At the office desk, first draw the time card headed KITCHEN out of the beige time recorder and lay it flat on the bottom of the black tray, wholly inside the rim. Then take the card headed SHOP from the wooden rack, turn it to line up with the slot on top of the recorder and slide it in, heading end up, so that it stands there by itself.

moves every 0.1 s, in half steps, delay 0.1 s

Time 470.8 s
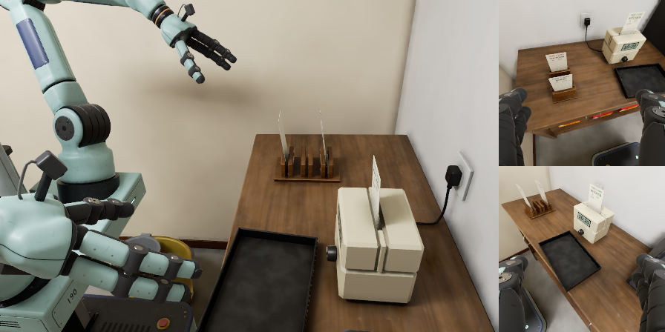C533 R459584339564561546560497420152t500408677i515590678m485590678e338516346 L470580500566567467463491408152t500592677i515409678m485409678e337530537

hold
R510498507498498499500t500504500i500497500m500497500
R527496517492496498500t500507500i500493500m500493500
R551494532485494500500t500510500i500490500m500490500
R574492545478492499500t500510500i500490500m500490500
R588490553475490497500t500509500i500490500m500490500
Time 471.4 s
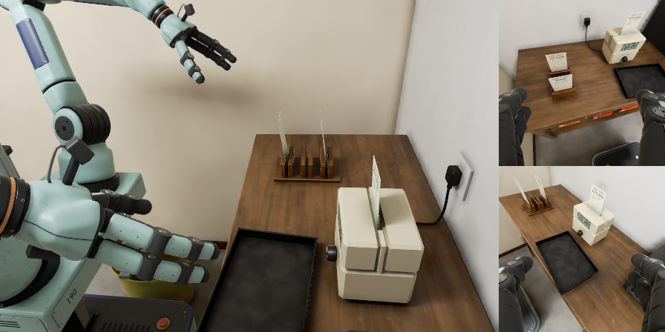C533 R466583344563564544563490423141t500417677i515581679m485581679e341516346 L470580500566567467463491408152t500592677i515409678m485409678e337530537

R592490558473488496500t500507499i500490499m500490499
R594488558473488496500t500506499i500490499m500490499
R596488559473490496500t500506500i500490500m500490500
R596488559473490496500t500507500i500490500m500490500
R596488559471488496500t500508500i500489500m500489500
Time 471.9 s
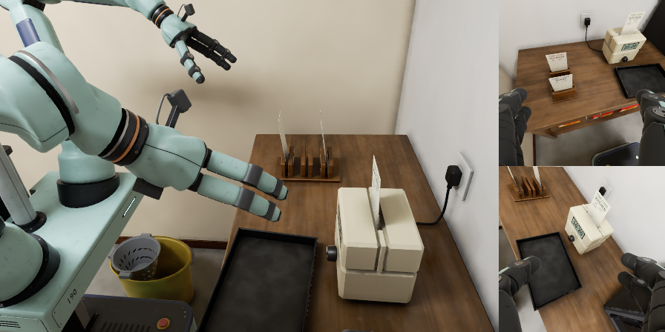C533 R491581359560573534571471435114t500429677i515566678m485566678e360516342 L470580500566567467463491407152t500592677i515409678m485409678e337530537

R596490559471488496500t500508500i500488500m500488500
R596494559471488496500t500508500i500488500m500488500
R594496558473490496500t500508500i500488500m500488500
R594500558473490496500t500509500i500488500m500488500
R594504558471488496500t500509500i500489500m500489500
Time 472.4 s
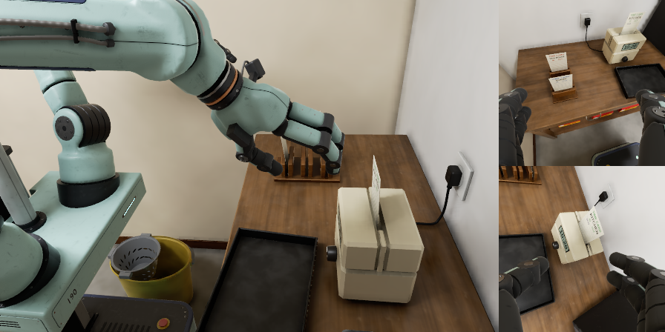C533 R517579375559578521576455453085t500441677i515548678m485548678e386520345 L470580500566567467463491407152t500592677i515409678m485409678e337530537

R595510557471488496500t500509500i500489500m500489500
R593516556473490496500t500509500i500488500m500488500
R588520553473490496500t500510500i500488500m500488500
R574518545477492496500t500511500i500495500m500495500
R554512531484494497500t500512500i500496500m500496500
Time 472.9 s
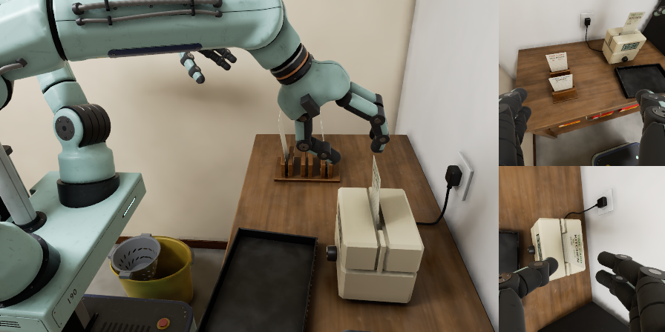C533 R539582388558581509579446472057t500453677i515532678m485532678e412529360 L470580500566567467463491407152t500592677i515409678m485409678e337530537

R530506516490496498500t500512500i500498500m500498500
R511502505t500501500i500499500m500499500
Rt500502499i500496499m500496499
Rt500502500i500499500m500499500
Rt500505500
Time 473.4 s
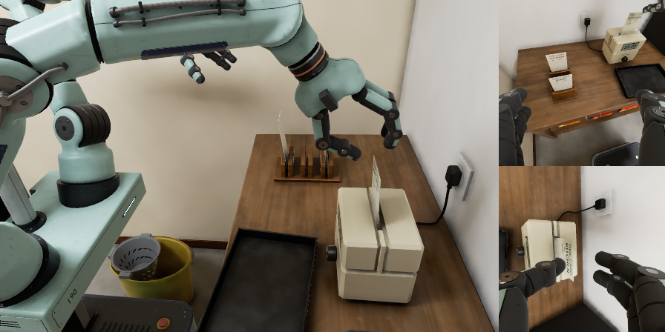C533 R547584393559580504579443479040t500465676i515528678m485528678e420533367 L470580500566567467463491408152t500592677i515409678m485409678e337530537

Rt500504500
R500502500t500501500i500499500m500499500
R502514501t500501500i500501500m500501500
R504530500t500502500
R507544499i500501500m500501500
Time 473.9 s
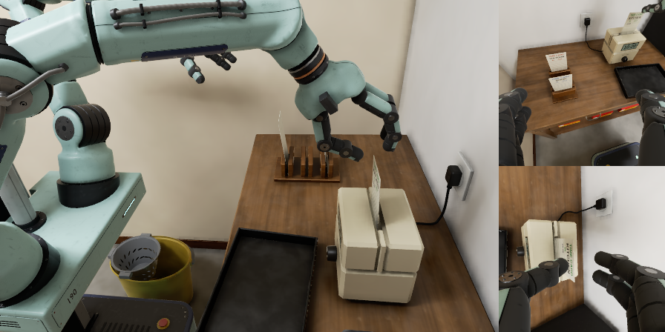C533 R547585393559580504579443479036t500469676i515527678m485527678e420533367 L470580500566567467463491408152t500592677i515409678m485409678e337530537

R505554498t500501500
R504556500
R502552501501500498500
R499542502
R497530501
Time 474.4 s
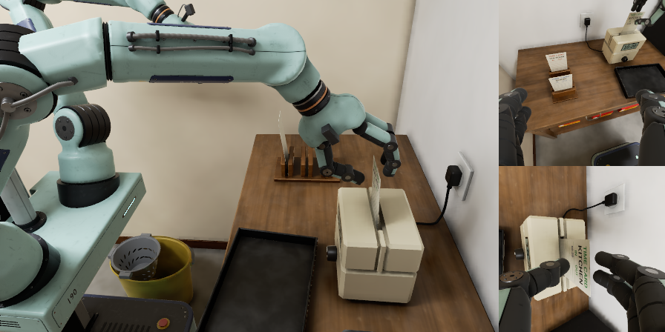C533 R548600393560580504579442479035t500471676i515528678m485528678e422535366 L470580500566567467463491408152t500592677i515409678m485409678e337530537

R498516499
hold
hold
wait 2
Rt500504501i500497501m500497501
Rt500507499
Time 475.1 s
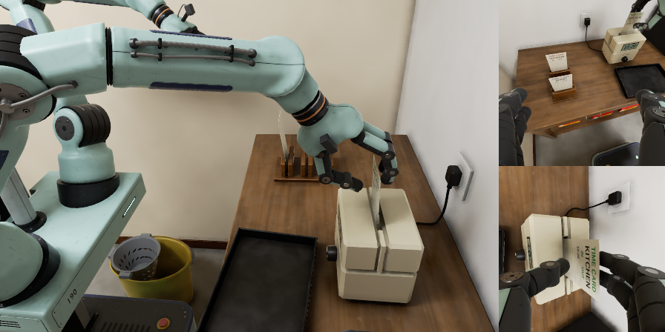C533 R548603393560580504579442479035t500471676i515528678m485528678e422535365 L470580500566567467463491408152t500592677i515409678m485409678e337530537

Rt500510497
Rt500510497i500496500m500496500
Rt500510496i500496499m500496499
Rt500508497i500495500m500495500
Rt500508497i500496500m500496500
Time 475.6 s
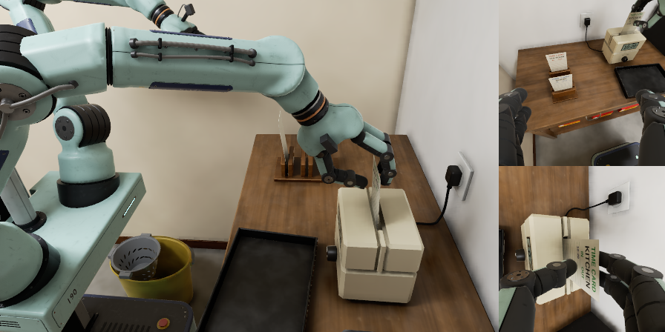C533 R548602393560580504579442479018t500483674i515524679m485524679e422535365 L470580500566567467463491408152t500592677i515409678m485409678e337530537

Rt500507498i500496500m500496500
Rt500506498
Rt500506498
Rt500506498
Rt500506498
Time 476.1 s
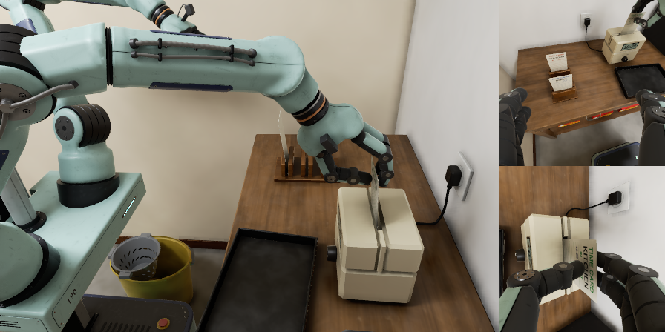C533 R548602393560580504579442479004t500493670i515519678m485519678e422535365 L470580500566567467463491408152t500592677i515409678m485409678e337530537

Rt500506498
Rt500506498
Rt500506498
Rt500506497
R500498500t500506498i500499499m500499499
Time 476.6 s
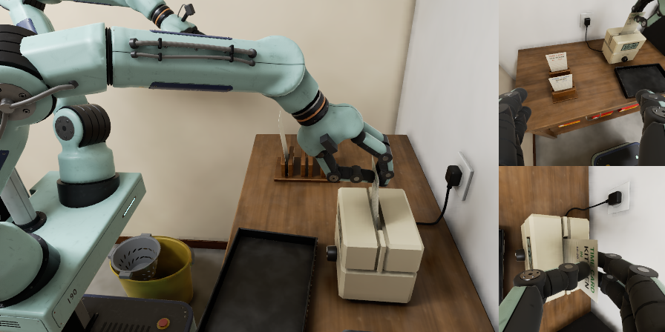C533 R548602393560580504579442479000t500501668i515519679m485519679e422535365 L470580500566567467463491408152t500592677i515409678m485409678e337530537

R502482501t500506498
R504464500499500502500t500505498
R504446500i500496498m500496498
R506436501501500503500i500494498m500494498
R506430501501500503500
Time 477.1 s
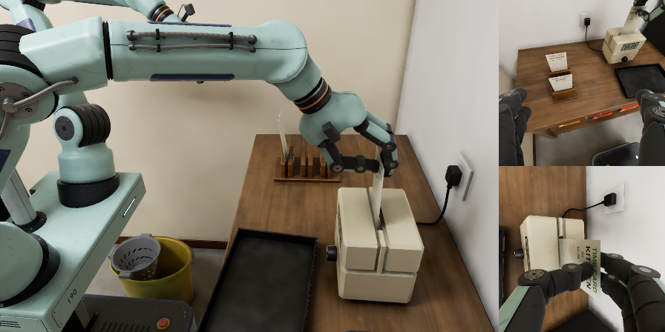C533 R549596393559580504579443479000t500505667i515521678m485521678e422535366 L470580500566567467463491408152t500592677i515409678m485409678e337530537

R507432499500500504500
R507442499
R504458500
R503478499
hold
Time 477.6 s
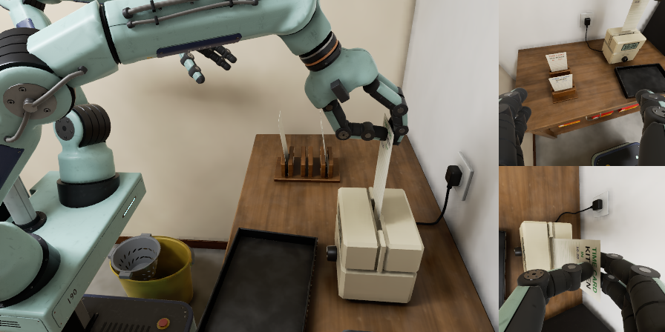C533 R550580393557582505581445479000t500505667i515520678m485520678e425537370 L470580500566567467463491407152t500592677i515409678m485409678e337530537

R500500500
hold
R498500499500502500500
R494500499503506503500
R486502498508510506500
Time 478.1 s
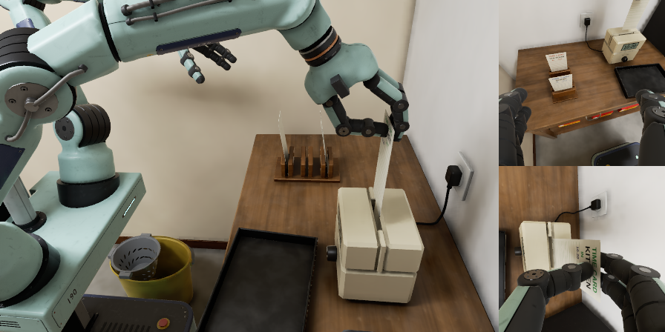C533 R550579393557582504581445478000t500505667i515520678m485520678e425537370 L470580500566567467463491408152t500592677i515409678m485409678e337530537

R477502494516518509500
R467502490518524513500
R463502490520528514500
R463504490522528514500
R463504490522528514500
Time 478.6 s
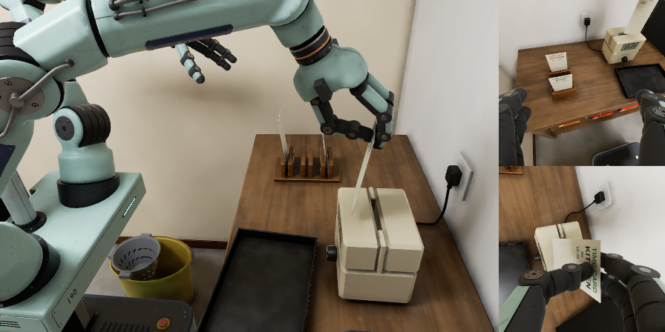C533 R543580391551586506579456458000t500505667i515520678m485520678e422535369 L470580500566567467463491408152t500592677i515409678m485409678e337530537

R461504489522528514500
R463504490522530514500
R463506490522530514500
R463514490521528516500
R461518489521528516500
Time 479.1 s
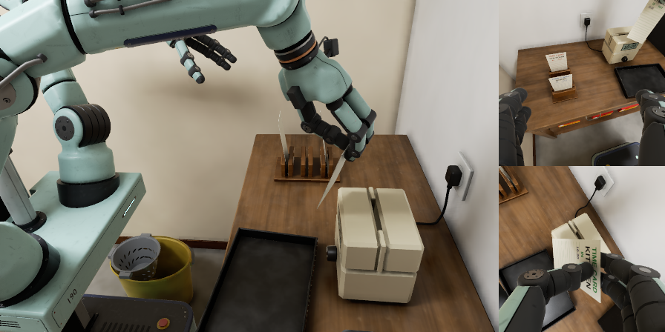C533 R533581388542590512568477430000t500505667i515520678m485520678e417531365 L470580500566567467463491408152t500592677i515409678m485409678e337530537

R461524489522528514500
R461528489522528514500
R461534489524528515500
R463538490522528514500
R462544487522528514500
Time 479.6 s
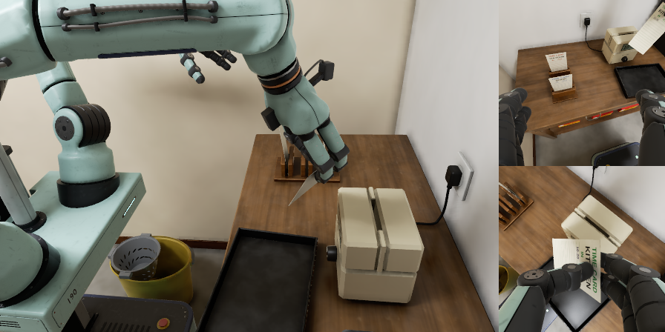C533 R522589386533592522546504411000t500505667i515520678m485520678e411528359 L470580500566567467463491408152t500592677i515409678m485409678e337530537

R461548489522528514500
R462556487522528514500
R463560490522528514500
R461566489522528514500
R461570489522528514500
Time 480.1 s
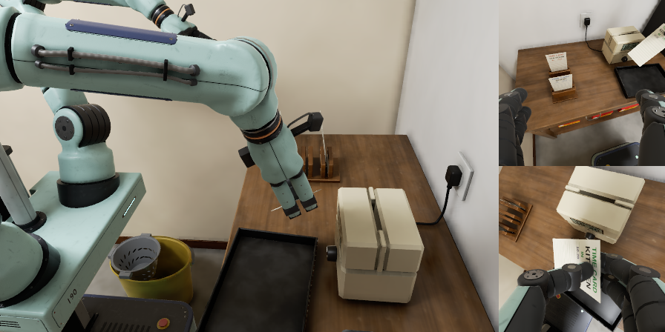C533 R512602383529591531522525406000t500505667i515520678m485520678e405526352 L470580500566567467463491408152t500592677i515409678m485409678e337530537

R461574489522528514500
R461574489522528514500
R461576489522528514500
R461576489522528514500e497512468
R462574487522528514500
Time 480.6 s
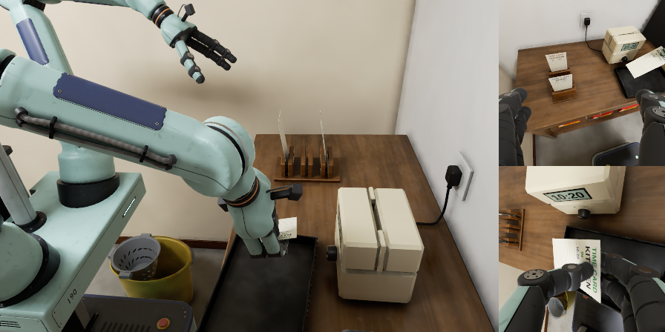C533 R501624380526586543490547412000t500505667i515520678m485520678e402526346 L470580500566567467463491408152t500592677i515409678m485409678e337530537

R464570488520526514500
R473554492516520509500
R482536496510514507500
R490518498
hold
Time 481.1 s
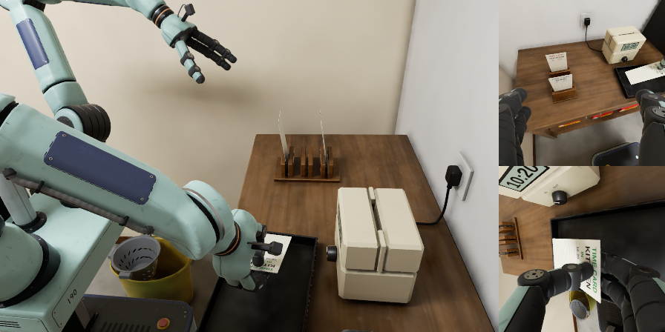C533 R494638378527582550469557424000t500505667i515520678m485520678e402529339 L470580500566567467463491408152t500592677i515409678m485409678e337530537

R500500500500500500500
hold
R500502500
R500516500503500499500
R502532501505500498500
R503546499507498499500
R501550498507498499500
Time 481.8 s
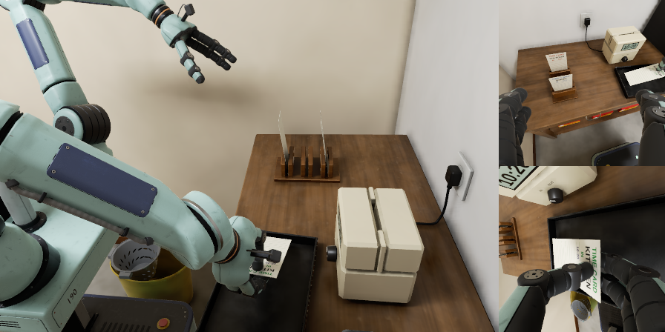C533 R494642378528581552470558425000t500505667i515520678m485520678e404531337 L470580500566567467463491408152t500592677i515409678m485409678e337530537

R502544496505500498500
R499534497
R499528497
R497526497
R498522495i500497500m500497500
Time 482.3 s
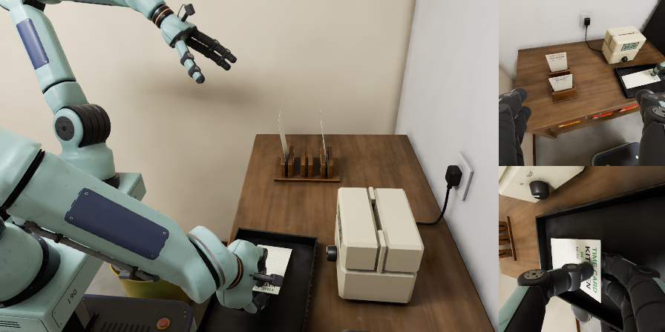C533 R494652378528579555471561427000t500505667i515521678m485521678e409538333 L470580500566567467463491408152t500592677i515409678m485409678e337530537

R498520495i500496499m500495499
R499512497i500495499
R500504500m500494498
hold
hold
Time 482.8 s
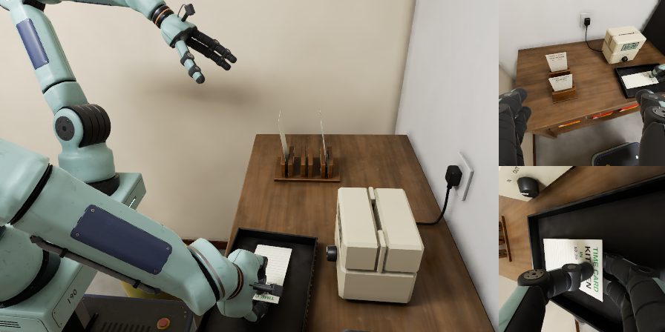C533 R493656377528579555471562427000t500505667i515522679m485521679e411540331 L470580500566567467463491408152t500592677i515409678m485409678e337530537

Rt500502499i500497499m500497499 L507504499505504498500t500496500i500504500m500504500
Rt500501500i500499500m500500501 L516510499511510496500t500493500i500507500m500507500
Rt500499500i500501500m500501500 L524516500517518497500t500490500i500510500m500510500
Ri500501500 L532520502522524495500t500490500i500510500m500510500
Rt500498500i500501499m500501499 L536524499526526492500t500491500i500510500m500510500
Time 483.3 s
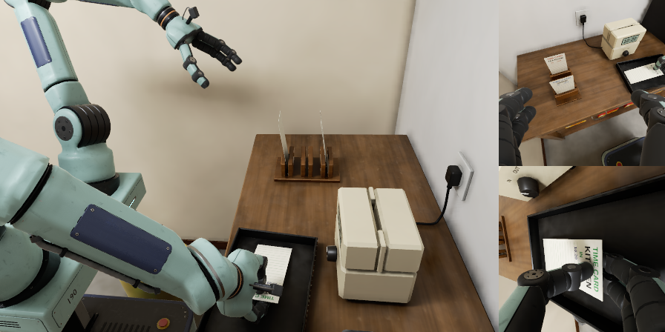C533 R493656377528579555471562427000t500505667i515523680m485522680e411540331 L473582500565569467456498410146t500585677i515417678m485417678e341529538

Ri500502500m500502500 L538526500527526493500t500493500i500510500m500510500
Rt500493502i500505500m500505500 L538524500527526493500t500494500i500510500m500510500
R499500497t500482506i500503500m500504500 L538524500527526493500t500494500i500511500m500511500
R496500489497500501500t500480507i500501499m500501499 L538526500526526492500t500494500i500511500m500511500
R495500478493500501500t500483506i500498499m500498499 L538524500526526492500t500493500i500511500m500511500
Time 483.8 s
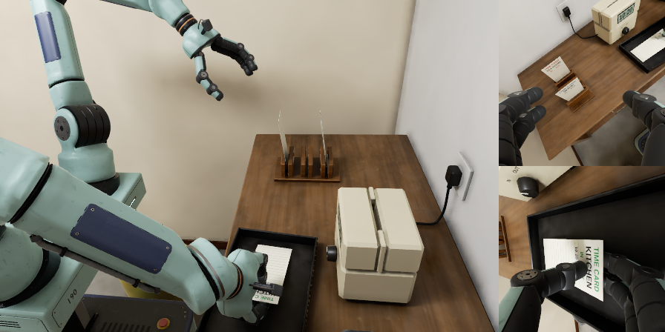C533 R493656377528579555471561427007t500497669i515527679m485526679e411540331 L483589500561573469436522426117t500573677i515433678m485433678e354525539

R495500473490500502500t500490504i500497499m500497499 L536524499527526493500t500492500i500511500m500511500
R494502471490500502500t500494503i500497500m500497500 L536524499528526491500t500492500i500511500m500511500
R492500470490498502500i500497500m500497500 L538526500526526490500t500491500i500511500m500511500
R492496470489498504500t500498501 L538526500526526492500t500491500i500512500m500512500
R494474475 L538524500527526493500t500491500i500512500m500512500
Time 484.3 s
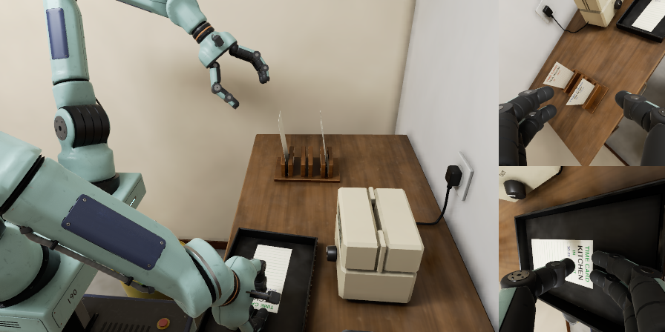C533 R491657369526584548470554421022t500478677i515523678m485523678e409537333 L494596500559576473422544455086t500560677i515451678m485451678e367522537

R493452477495500502500t500499500i500499500 L538524500527524493500t500491500i500512500m500512500
R486434478 L536524499526524492500t500491500i500512500m500512500
R476424480 L536524499526526492500t500490500i500512500m500512500
R458426476 L535524501526526492500t500490500i500506500m500506500
R440432473 L531522499525524494500t500489500i500505500m500505500
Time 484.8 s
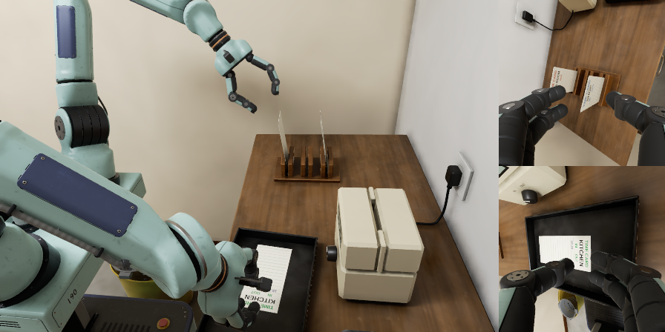C533 R487641363526586545469551420022t500477677i515522678m485522678e400530336 L504603500558578477419557488054t500545677i515469678m485469678e380519530

R434440472 L525518498520518494500t500489500
R435448475 L518512499513512495500
R447462480 L510506502t500497499i500503499m500503499
R462474487 Lt500498500i500500499m500500499
R483488494 L500500500500500500500t500498500
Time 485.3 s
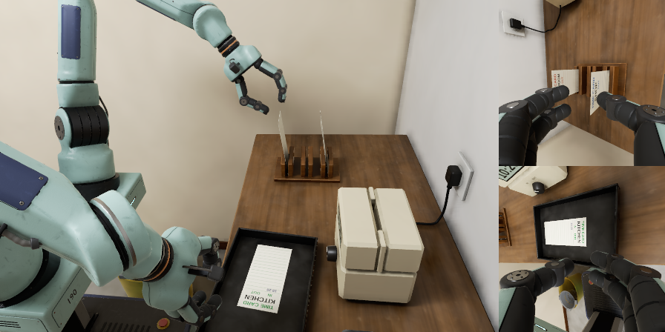C533 R472628357526586545469551420022t500477677i515522678m485522678e380522337 L509606500558579481420560505039t500534677i515472678m485472678e387517524

Lt500495499i500501500m500501500
Lt500493498i500504499m500504499
R500500500 Lt500492498i500506499m500506499
L500502500t500500501i500498501m500498501
L503516499
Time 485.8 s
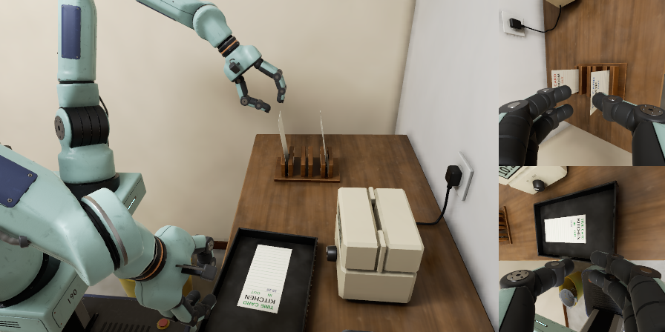C533 R470627356525586545469551420022t500477677i515522678m485522678e378521337 L509606500558579481420560505027t500526675i515476677m485476677e387517524

L506532501t500504501
L509546500i500498500m500498500
L511552501
L509554500
L505552498
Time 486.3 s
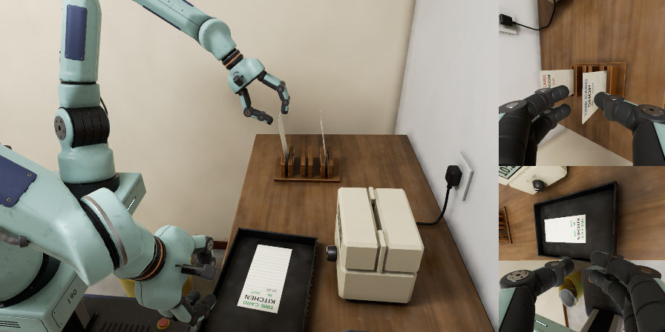C533 R470627356525586545469551420022t500477677i515522678m485522678e378521337 L511617499558579481420560505035t500530677i515472678m485472678e393517519

L503542499
L500530500
L500514500
L500504500
hold
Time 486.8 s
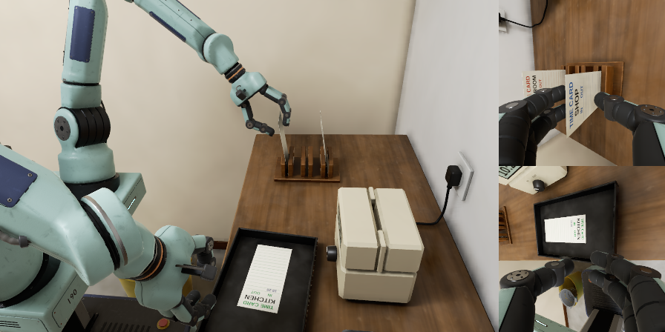C533 R470627356525586545469551420022t500477677i515522678m485522678e378521337 L512625499558579481420560505035t500530676i515472678m485472678e400518517

hold
Lt500496501i500503501m500503501
Lt500490497
Lt500490497
Lt500490497i500504500m500504500
Lt500491497i500505500m500505500
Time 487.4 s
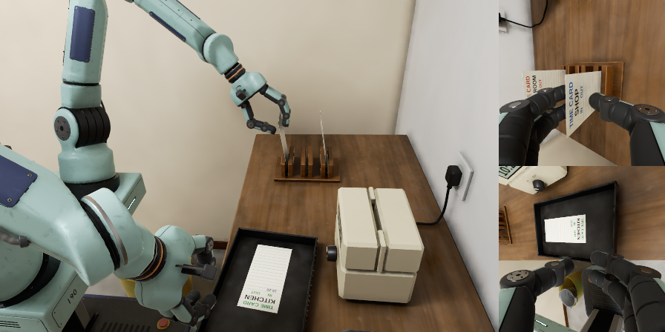C533 R470627356525586545469551420022t500477677i515522678m485522678e378521337 L512625499558579481420560505025t500522675i515474679m485474679e400518517

Lt500492497
Lt500492497i500505499m500505499
Lt500493498
Lt500494498
Lt500494498
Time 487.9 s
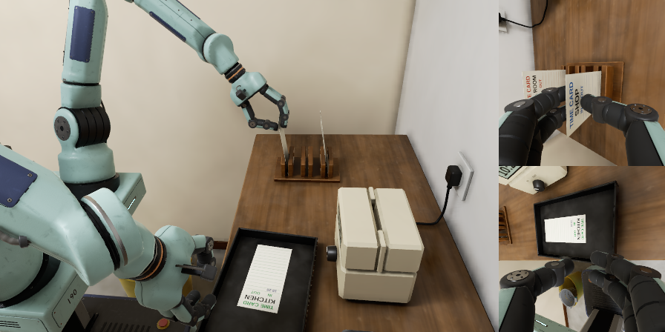C533 R470627356525586545469551420022t500477677i515522678m485522678e378521337 L512625499558579481420560505005t500509670i515481678m485481678e400518517

Lt500494498
Lt500494498
Lt500494498
Lt500494498
Lt500495498
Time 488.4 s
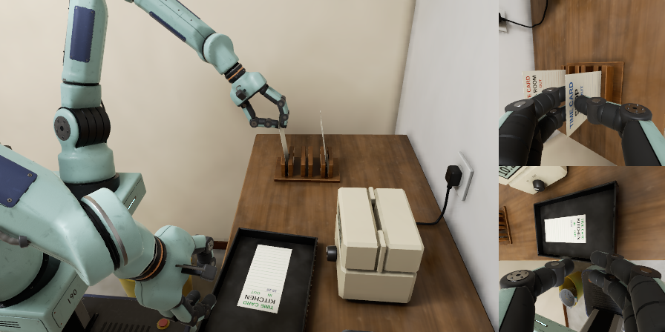C533 R470627356525586545469551420022t500477677i515522678m485522678e378521337 L512625499558579481420560505000t500500668i515481678m485481678e400518517

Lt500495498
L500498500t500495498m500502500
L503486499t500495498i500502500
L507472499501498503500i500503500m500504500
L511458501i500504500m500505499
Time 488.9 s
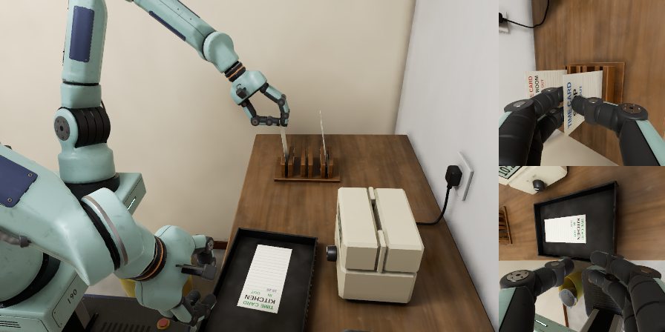C533 R470627356525586545469551420022t500477677i515522678m485522678e378521337 L512623499558579481420560505000t500496667i515480679m485480679e399517517

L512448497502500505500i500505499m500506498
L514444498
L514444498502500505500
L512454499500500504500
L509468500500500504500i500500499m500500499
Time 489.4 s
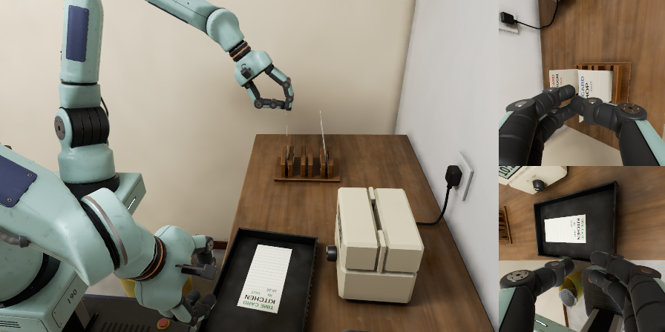C533 R470627356525586545469551420022t500477677i515522678m485522678e378521337 L515611499555581482418557505000t500495666i515481679m485482678e397516515

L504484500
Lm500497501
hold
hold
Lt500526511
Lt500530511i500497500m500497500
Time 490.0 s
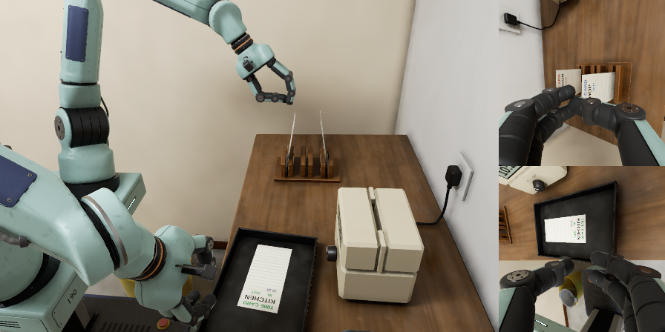C533 R470627356525586545469551420022t500477677i515522678m485522678e378521337 L516607499554582482417555506000t500493665i515481678m485481678e397516515

Lt500529509i500493500m500493500
L504502502t500517503i500491500m500491500e504498491
L521506503501500503500e525500474
L537514501501500507500e548504463
L538534504501500507500e558510465
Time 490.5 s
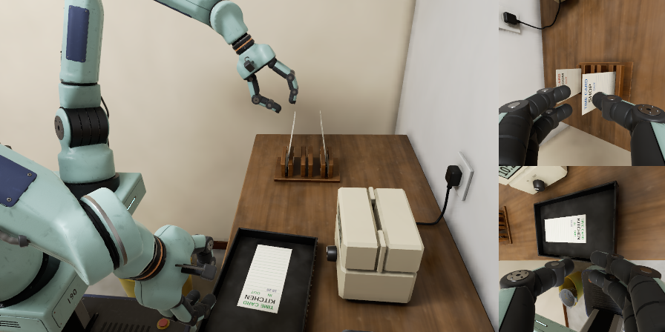C533 R470627356525586545470551420022t500477677i515522678m485522678e378521337 L518607499553583482416555506032t500528677i515474678m485473678e399516513

L529550504499500506500
L509556504
L497558503
L488550501
L491538500
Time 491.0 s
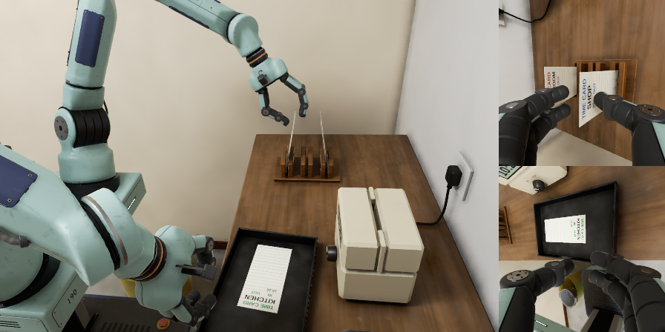C533 R470627356525586545469551420022t500477677i515522678m485522678e378521337 L523618500549585482414550506035t500529677i515472678m485472678e411519507

L494520499
hold
hold
hold
Lt500496501i500503501m500503501
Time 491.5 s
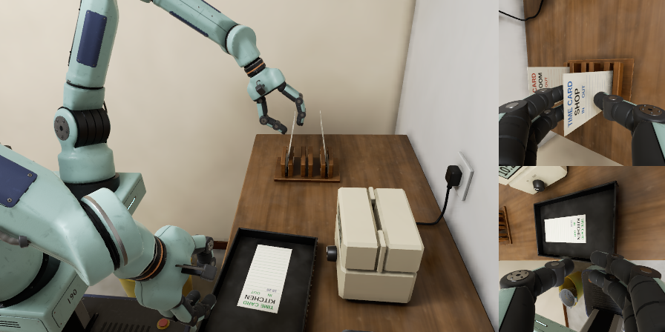C533 R470627356525586545469551420022t500477677i515522678m485522678e378521337 L522625500549585482414551506035t500529677i515472678m485472678e412520508

Lt500490497
Lt500490497m500504500
Lt500490497i500504500m500505500
Lt500490496i500505499m500505499
Lt500491496m500505499
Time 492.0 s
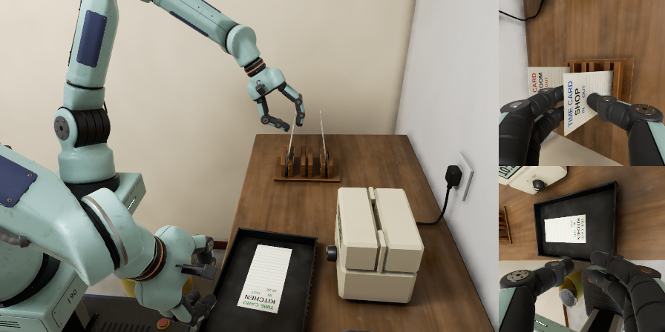C533 R470627356525586545469551420022t500477677i515522678m485522678e378521337 L522625500549585482414551506019t500517674i515476679m485477679e412520508

Lt500491496i500505499m500504499
Lt500493498i500503500
Lt500494498
Lt500494498
Lt500494498
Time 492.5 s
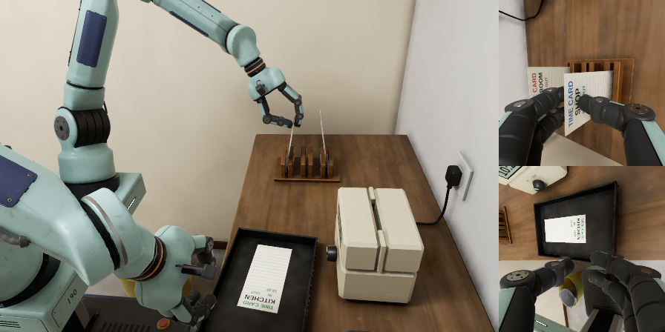C533 R470627356525586545469551420022t500477677i515522678m485522678e378521337 L522625500549585482414551506002t500505670i515481678m485481678e412520508

Lt500494498
Lt500494498
Lt500494498
Lt500494497i500501499m500501500
Lt500494497i500502499m500502500
L500496500i500503499
L495480502501500498500i500505498m500504499
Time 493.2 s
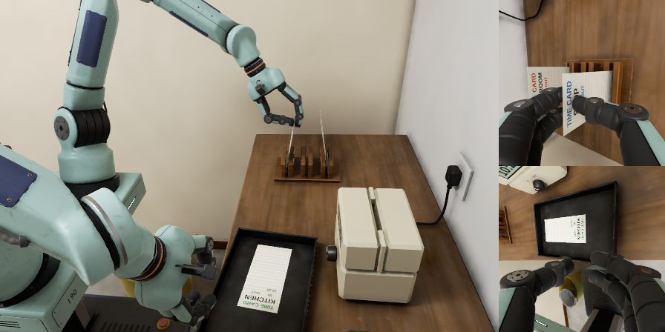C533 R470627356525586545469551420022t500477677i515522678m485522678e378521337 L522625500549585482414551506000t500497667i515480678m485480679e412520508

L490460502500500496500i500506498m500505498
L484440501500500496500m500506498
L481432502500500496500
L482438501500500496500
L486452502500500496500
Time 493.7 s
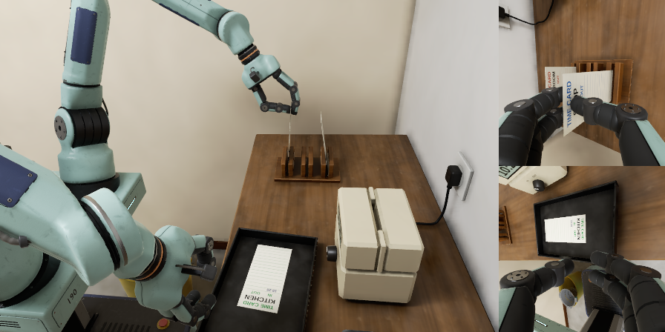C533 R470627356525586545469551420022t500477677i515522678m485522678e378521337 L519613500552583482416554506000t500496666i515480678m485481679e402517511

R500500500 L493474501
hold
hold
hold
L505488485
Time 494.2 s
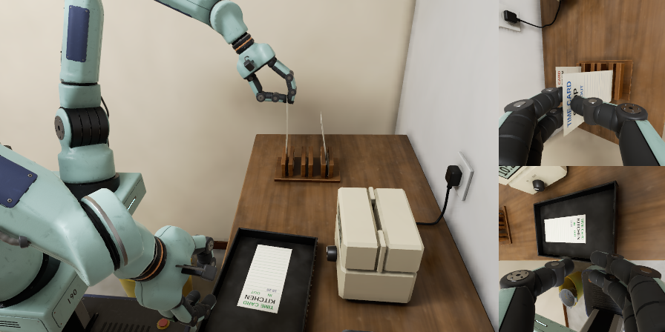C533 R470627356525586545469551420022t500477677i515522678m485522678e378521337 L517607501554582482417555506000t500496666i515480678m485481679e397516514

L510476467
L517462444
L521454430
L525446421501500498500
L527442418499500497500e513494451
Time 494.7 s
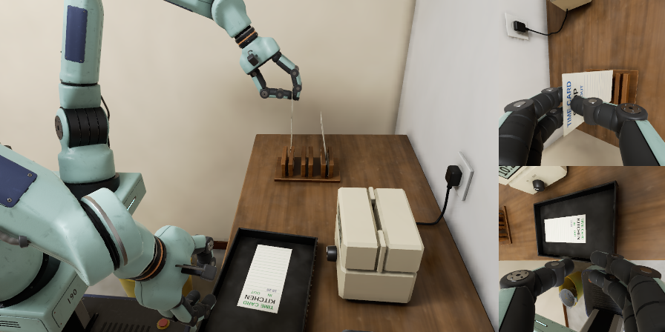C533 R470627356525586545469551420022t500477677i515522678m485522678e378521337 L520601492554582482417555506000t500496666i515480678m485481679e399515510

L526444413
L527446411
L528452410
L529458408
L528466405499500497500
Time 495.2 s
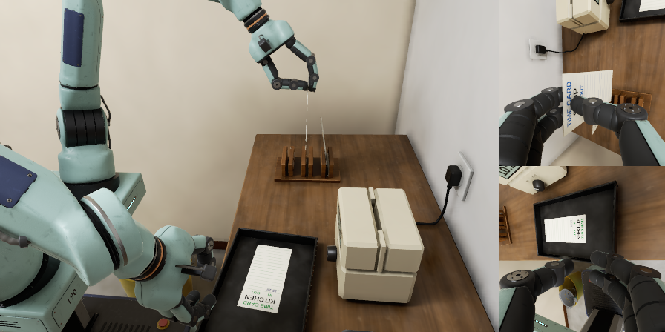C533 R470627356525586545469551420022t500477677i515522678m485522678e378521337 L528585467554582482417556505000t500496666i515480678m485481679e404515496

L529472403
L530478401
L532484400
L532492400
L530496400499500497500
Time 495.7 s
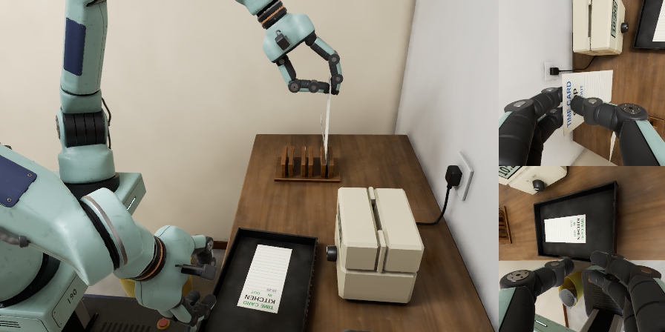C533 R470627356525586545469551420022t500477677i515522678m485522678e378521337 L535578444555582482418557505000t500496666i515480678m485481679e412518477

L530502400
L532504400
L532508400
L530508400499502497500
L529506403
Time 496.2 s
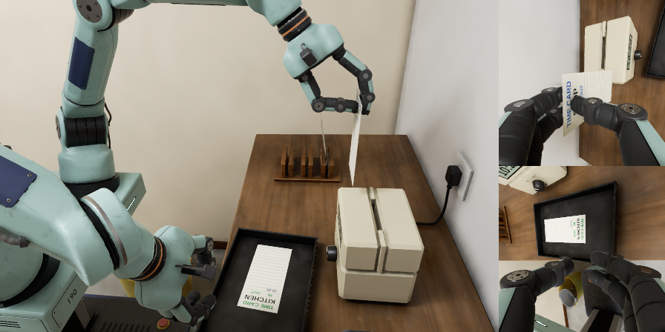C533 R470627356525586545469551420022t500477677i515522678m485522678e378521337 L544578417555581482418557505000t500496666i515480678m485481679e423529458

L526506413
L522506433
L516504455
L508500477
hold
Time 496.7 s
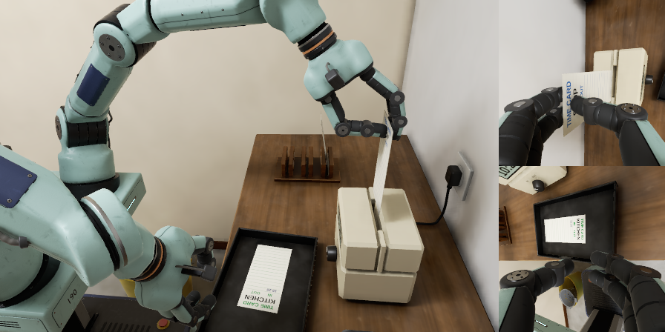C533 R470627356525586545469551420022t500477677i515522678m485522678e378521337 L550580394556581482418558506000t500496666i515480678m485481679e434544445

L500498500
hold
hold
L500508500
L497518501
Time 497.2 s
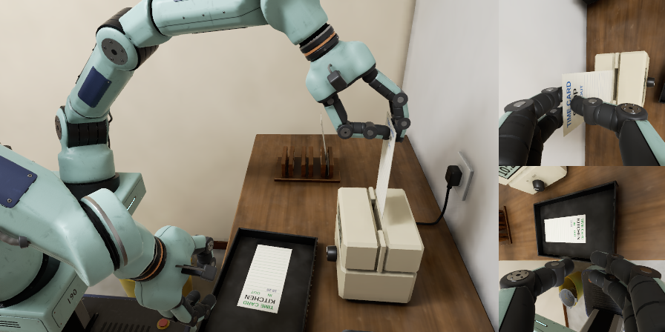C533 R470627356525586545469551420022t500477677i515522678m485522678e378521337 L551580392556581481419558506000t500496666i515480678m485481679e435544445

L498522499
L500524500
L500528500
L500532500e490496493
L500542500
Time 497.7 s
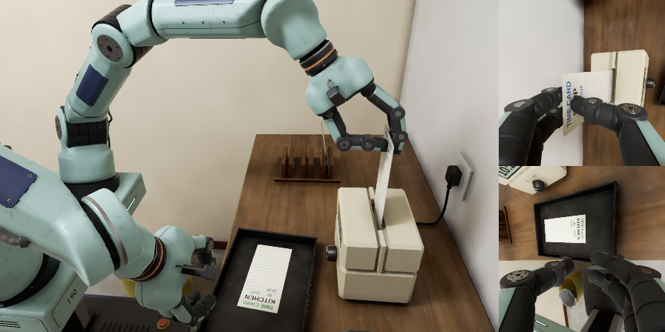C533 R470627356525586545469551420022t500477677i515522678m485522678e378521337 L551586392556581481419558506000t500496666i515480678m485481679e433543445

L500552500
L499556502
L499552502
L498540499
L500526500
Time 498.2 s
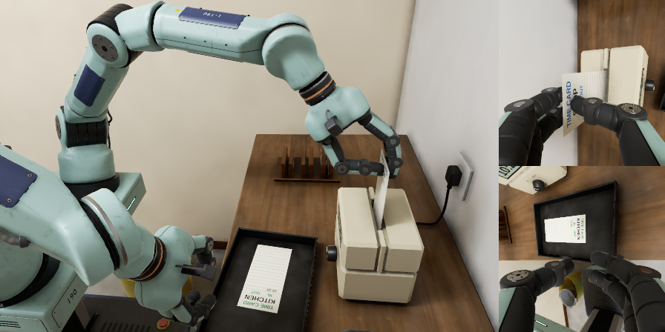C533 R470627356525586545469551420022t500477677i515522678m485522678e378521337 L551600393556581481419558506000t500496666i515480678m485481679e431542443

L500512500
hold
hold
Lt500498499i500501500m500501500
Lt500499500m500501500
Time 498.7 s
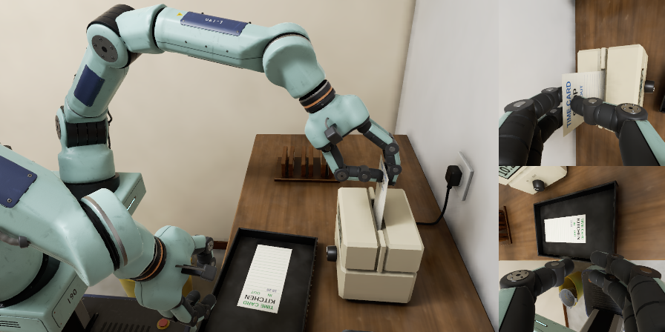C533 R470627356525586545469551420022t500477677i515522678m485522678e378521337 L551603392556581481419558506000t500496666i515480678m485481679e431542443

Lt500501500i500499500m500500499
Lm500500499
Lt500501500m500499500
L500496500t500502500i500499499m500499500
L500480500t500504501i500497500m500497500
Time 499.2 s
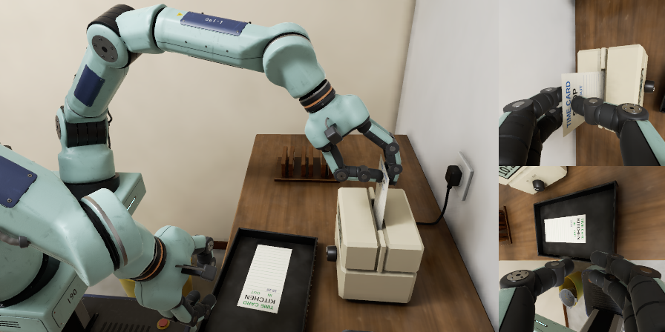C533 R470627356525586545469551420022t500477677i515522678m485522678e378521337 L551603392556581481419558506000t500497666i515479679m485479679e431542443

L500460500t500516505i500493500m500493500
L499436502t500525508i500491500m500491500
L497422503t500524508
L479420512t500517505i500497500m500497500
L459430523m500501500
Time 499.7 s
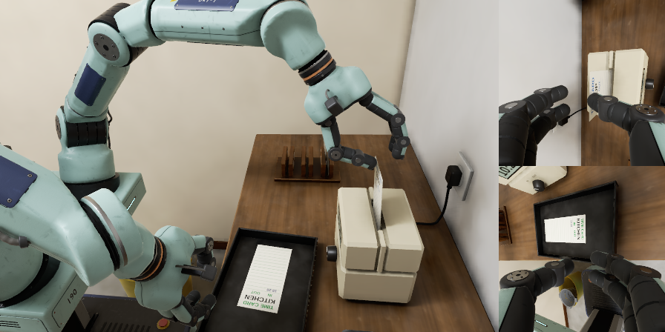C533 R470627356525586545469551420022t500477677i515522678m485522678e378521337 L550588393556581481419558505030t500522675i515470678m485470679e432542444

L441452533t500505501i500502500m500502499
L430476538500498500500
L422490541
L417490546
L426490541e429454540
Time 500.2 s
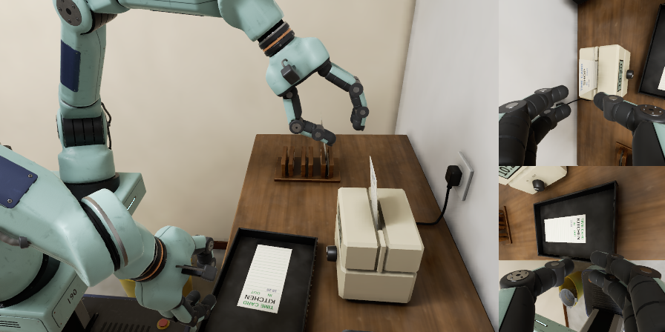C533 R470627356525586545469551420022t500477677i515522678m485522678e378521337 L533579402557580481419559505035t500529676i515471678m485472678e416526453

L445492530e447470529
L468496516e471484515
L488498508
hold
hold
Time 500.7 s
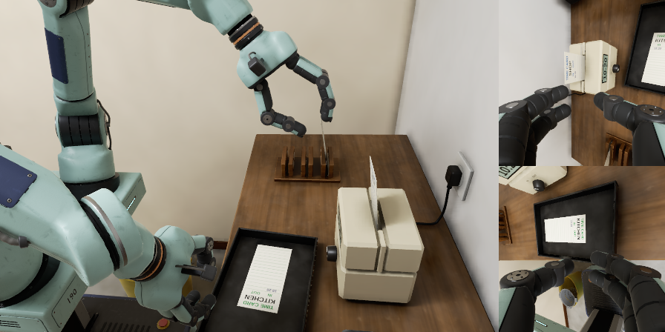C533 R470627356525586545469551420022t500477677i515522678m485522678e378521337 L522577408557580481419558505035t500529676i515471678m485472678e403519461

hold
hold
hold
hold
hold
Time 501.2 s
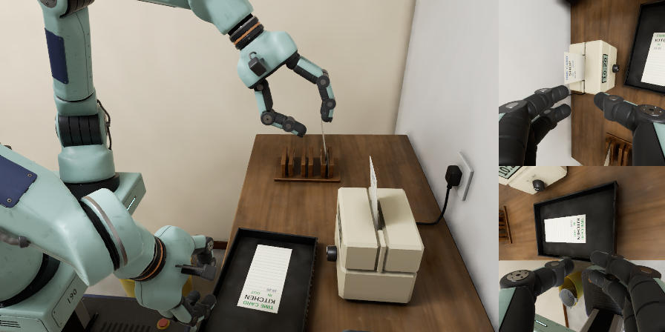C533 R470627356525586545469551420022t500477677i515522678m485522678e378521337 L522577408556580481419558505035t500529676i515471678m485472678e404519460

hold
hold
hold
hold
hold
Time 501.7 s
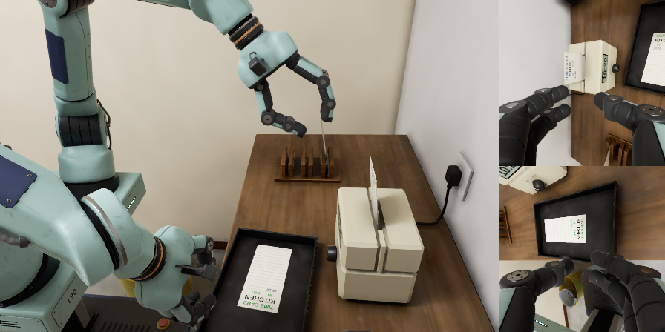C533 R470627356525586545469551420022t500477677i515522678m485522678e378521337 L522577408556580481419558505035t500529676i515471678m485472678e404519460

done
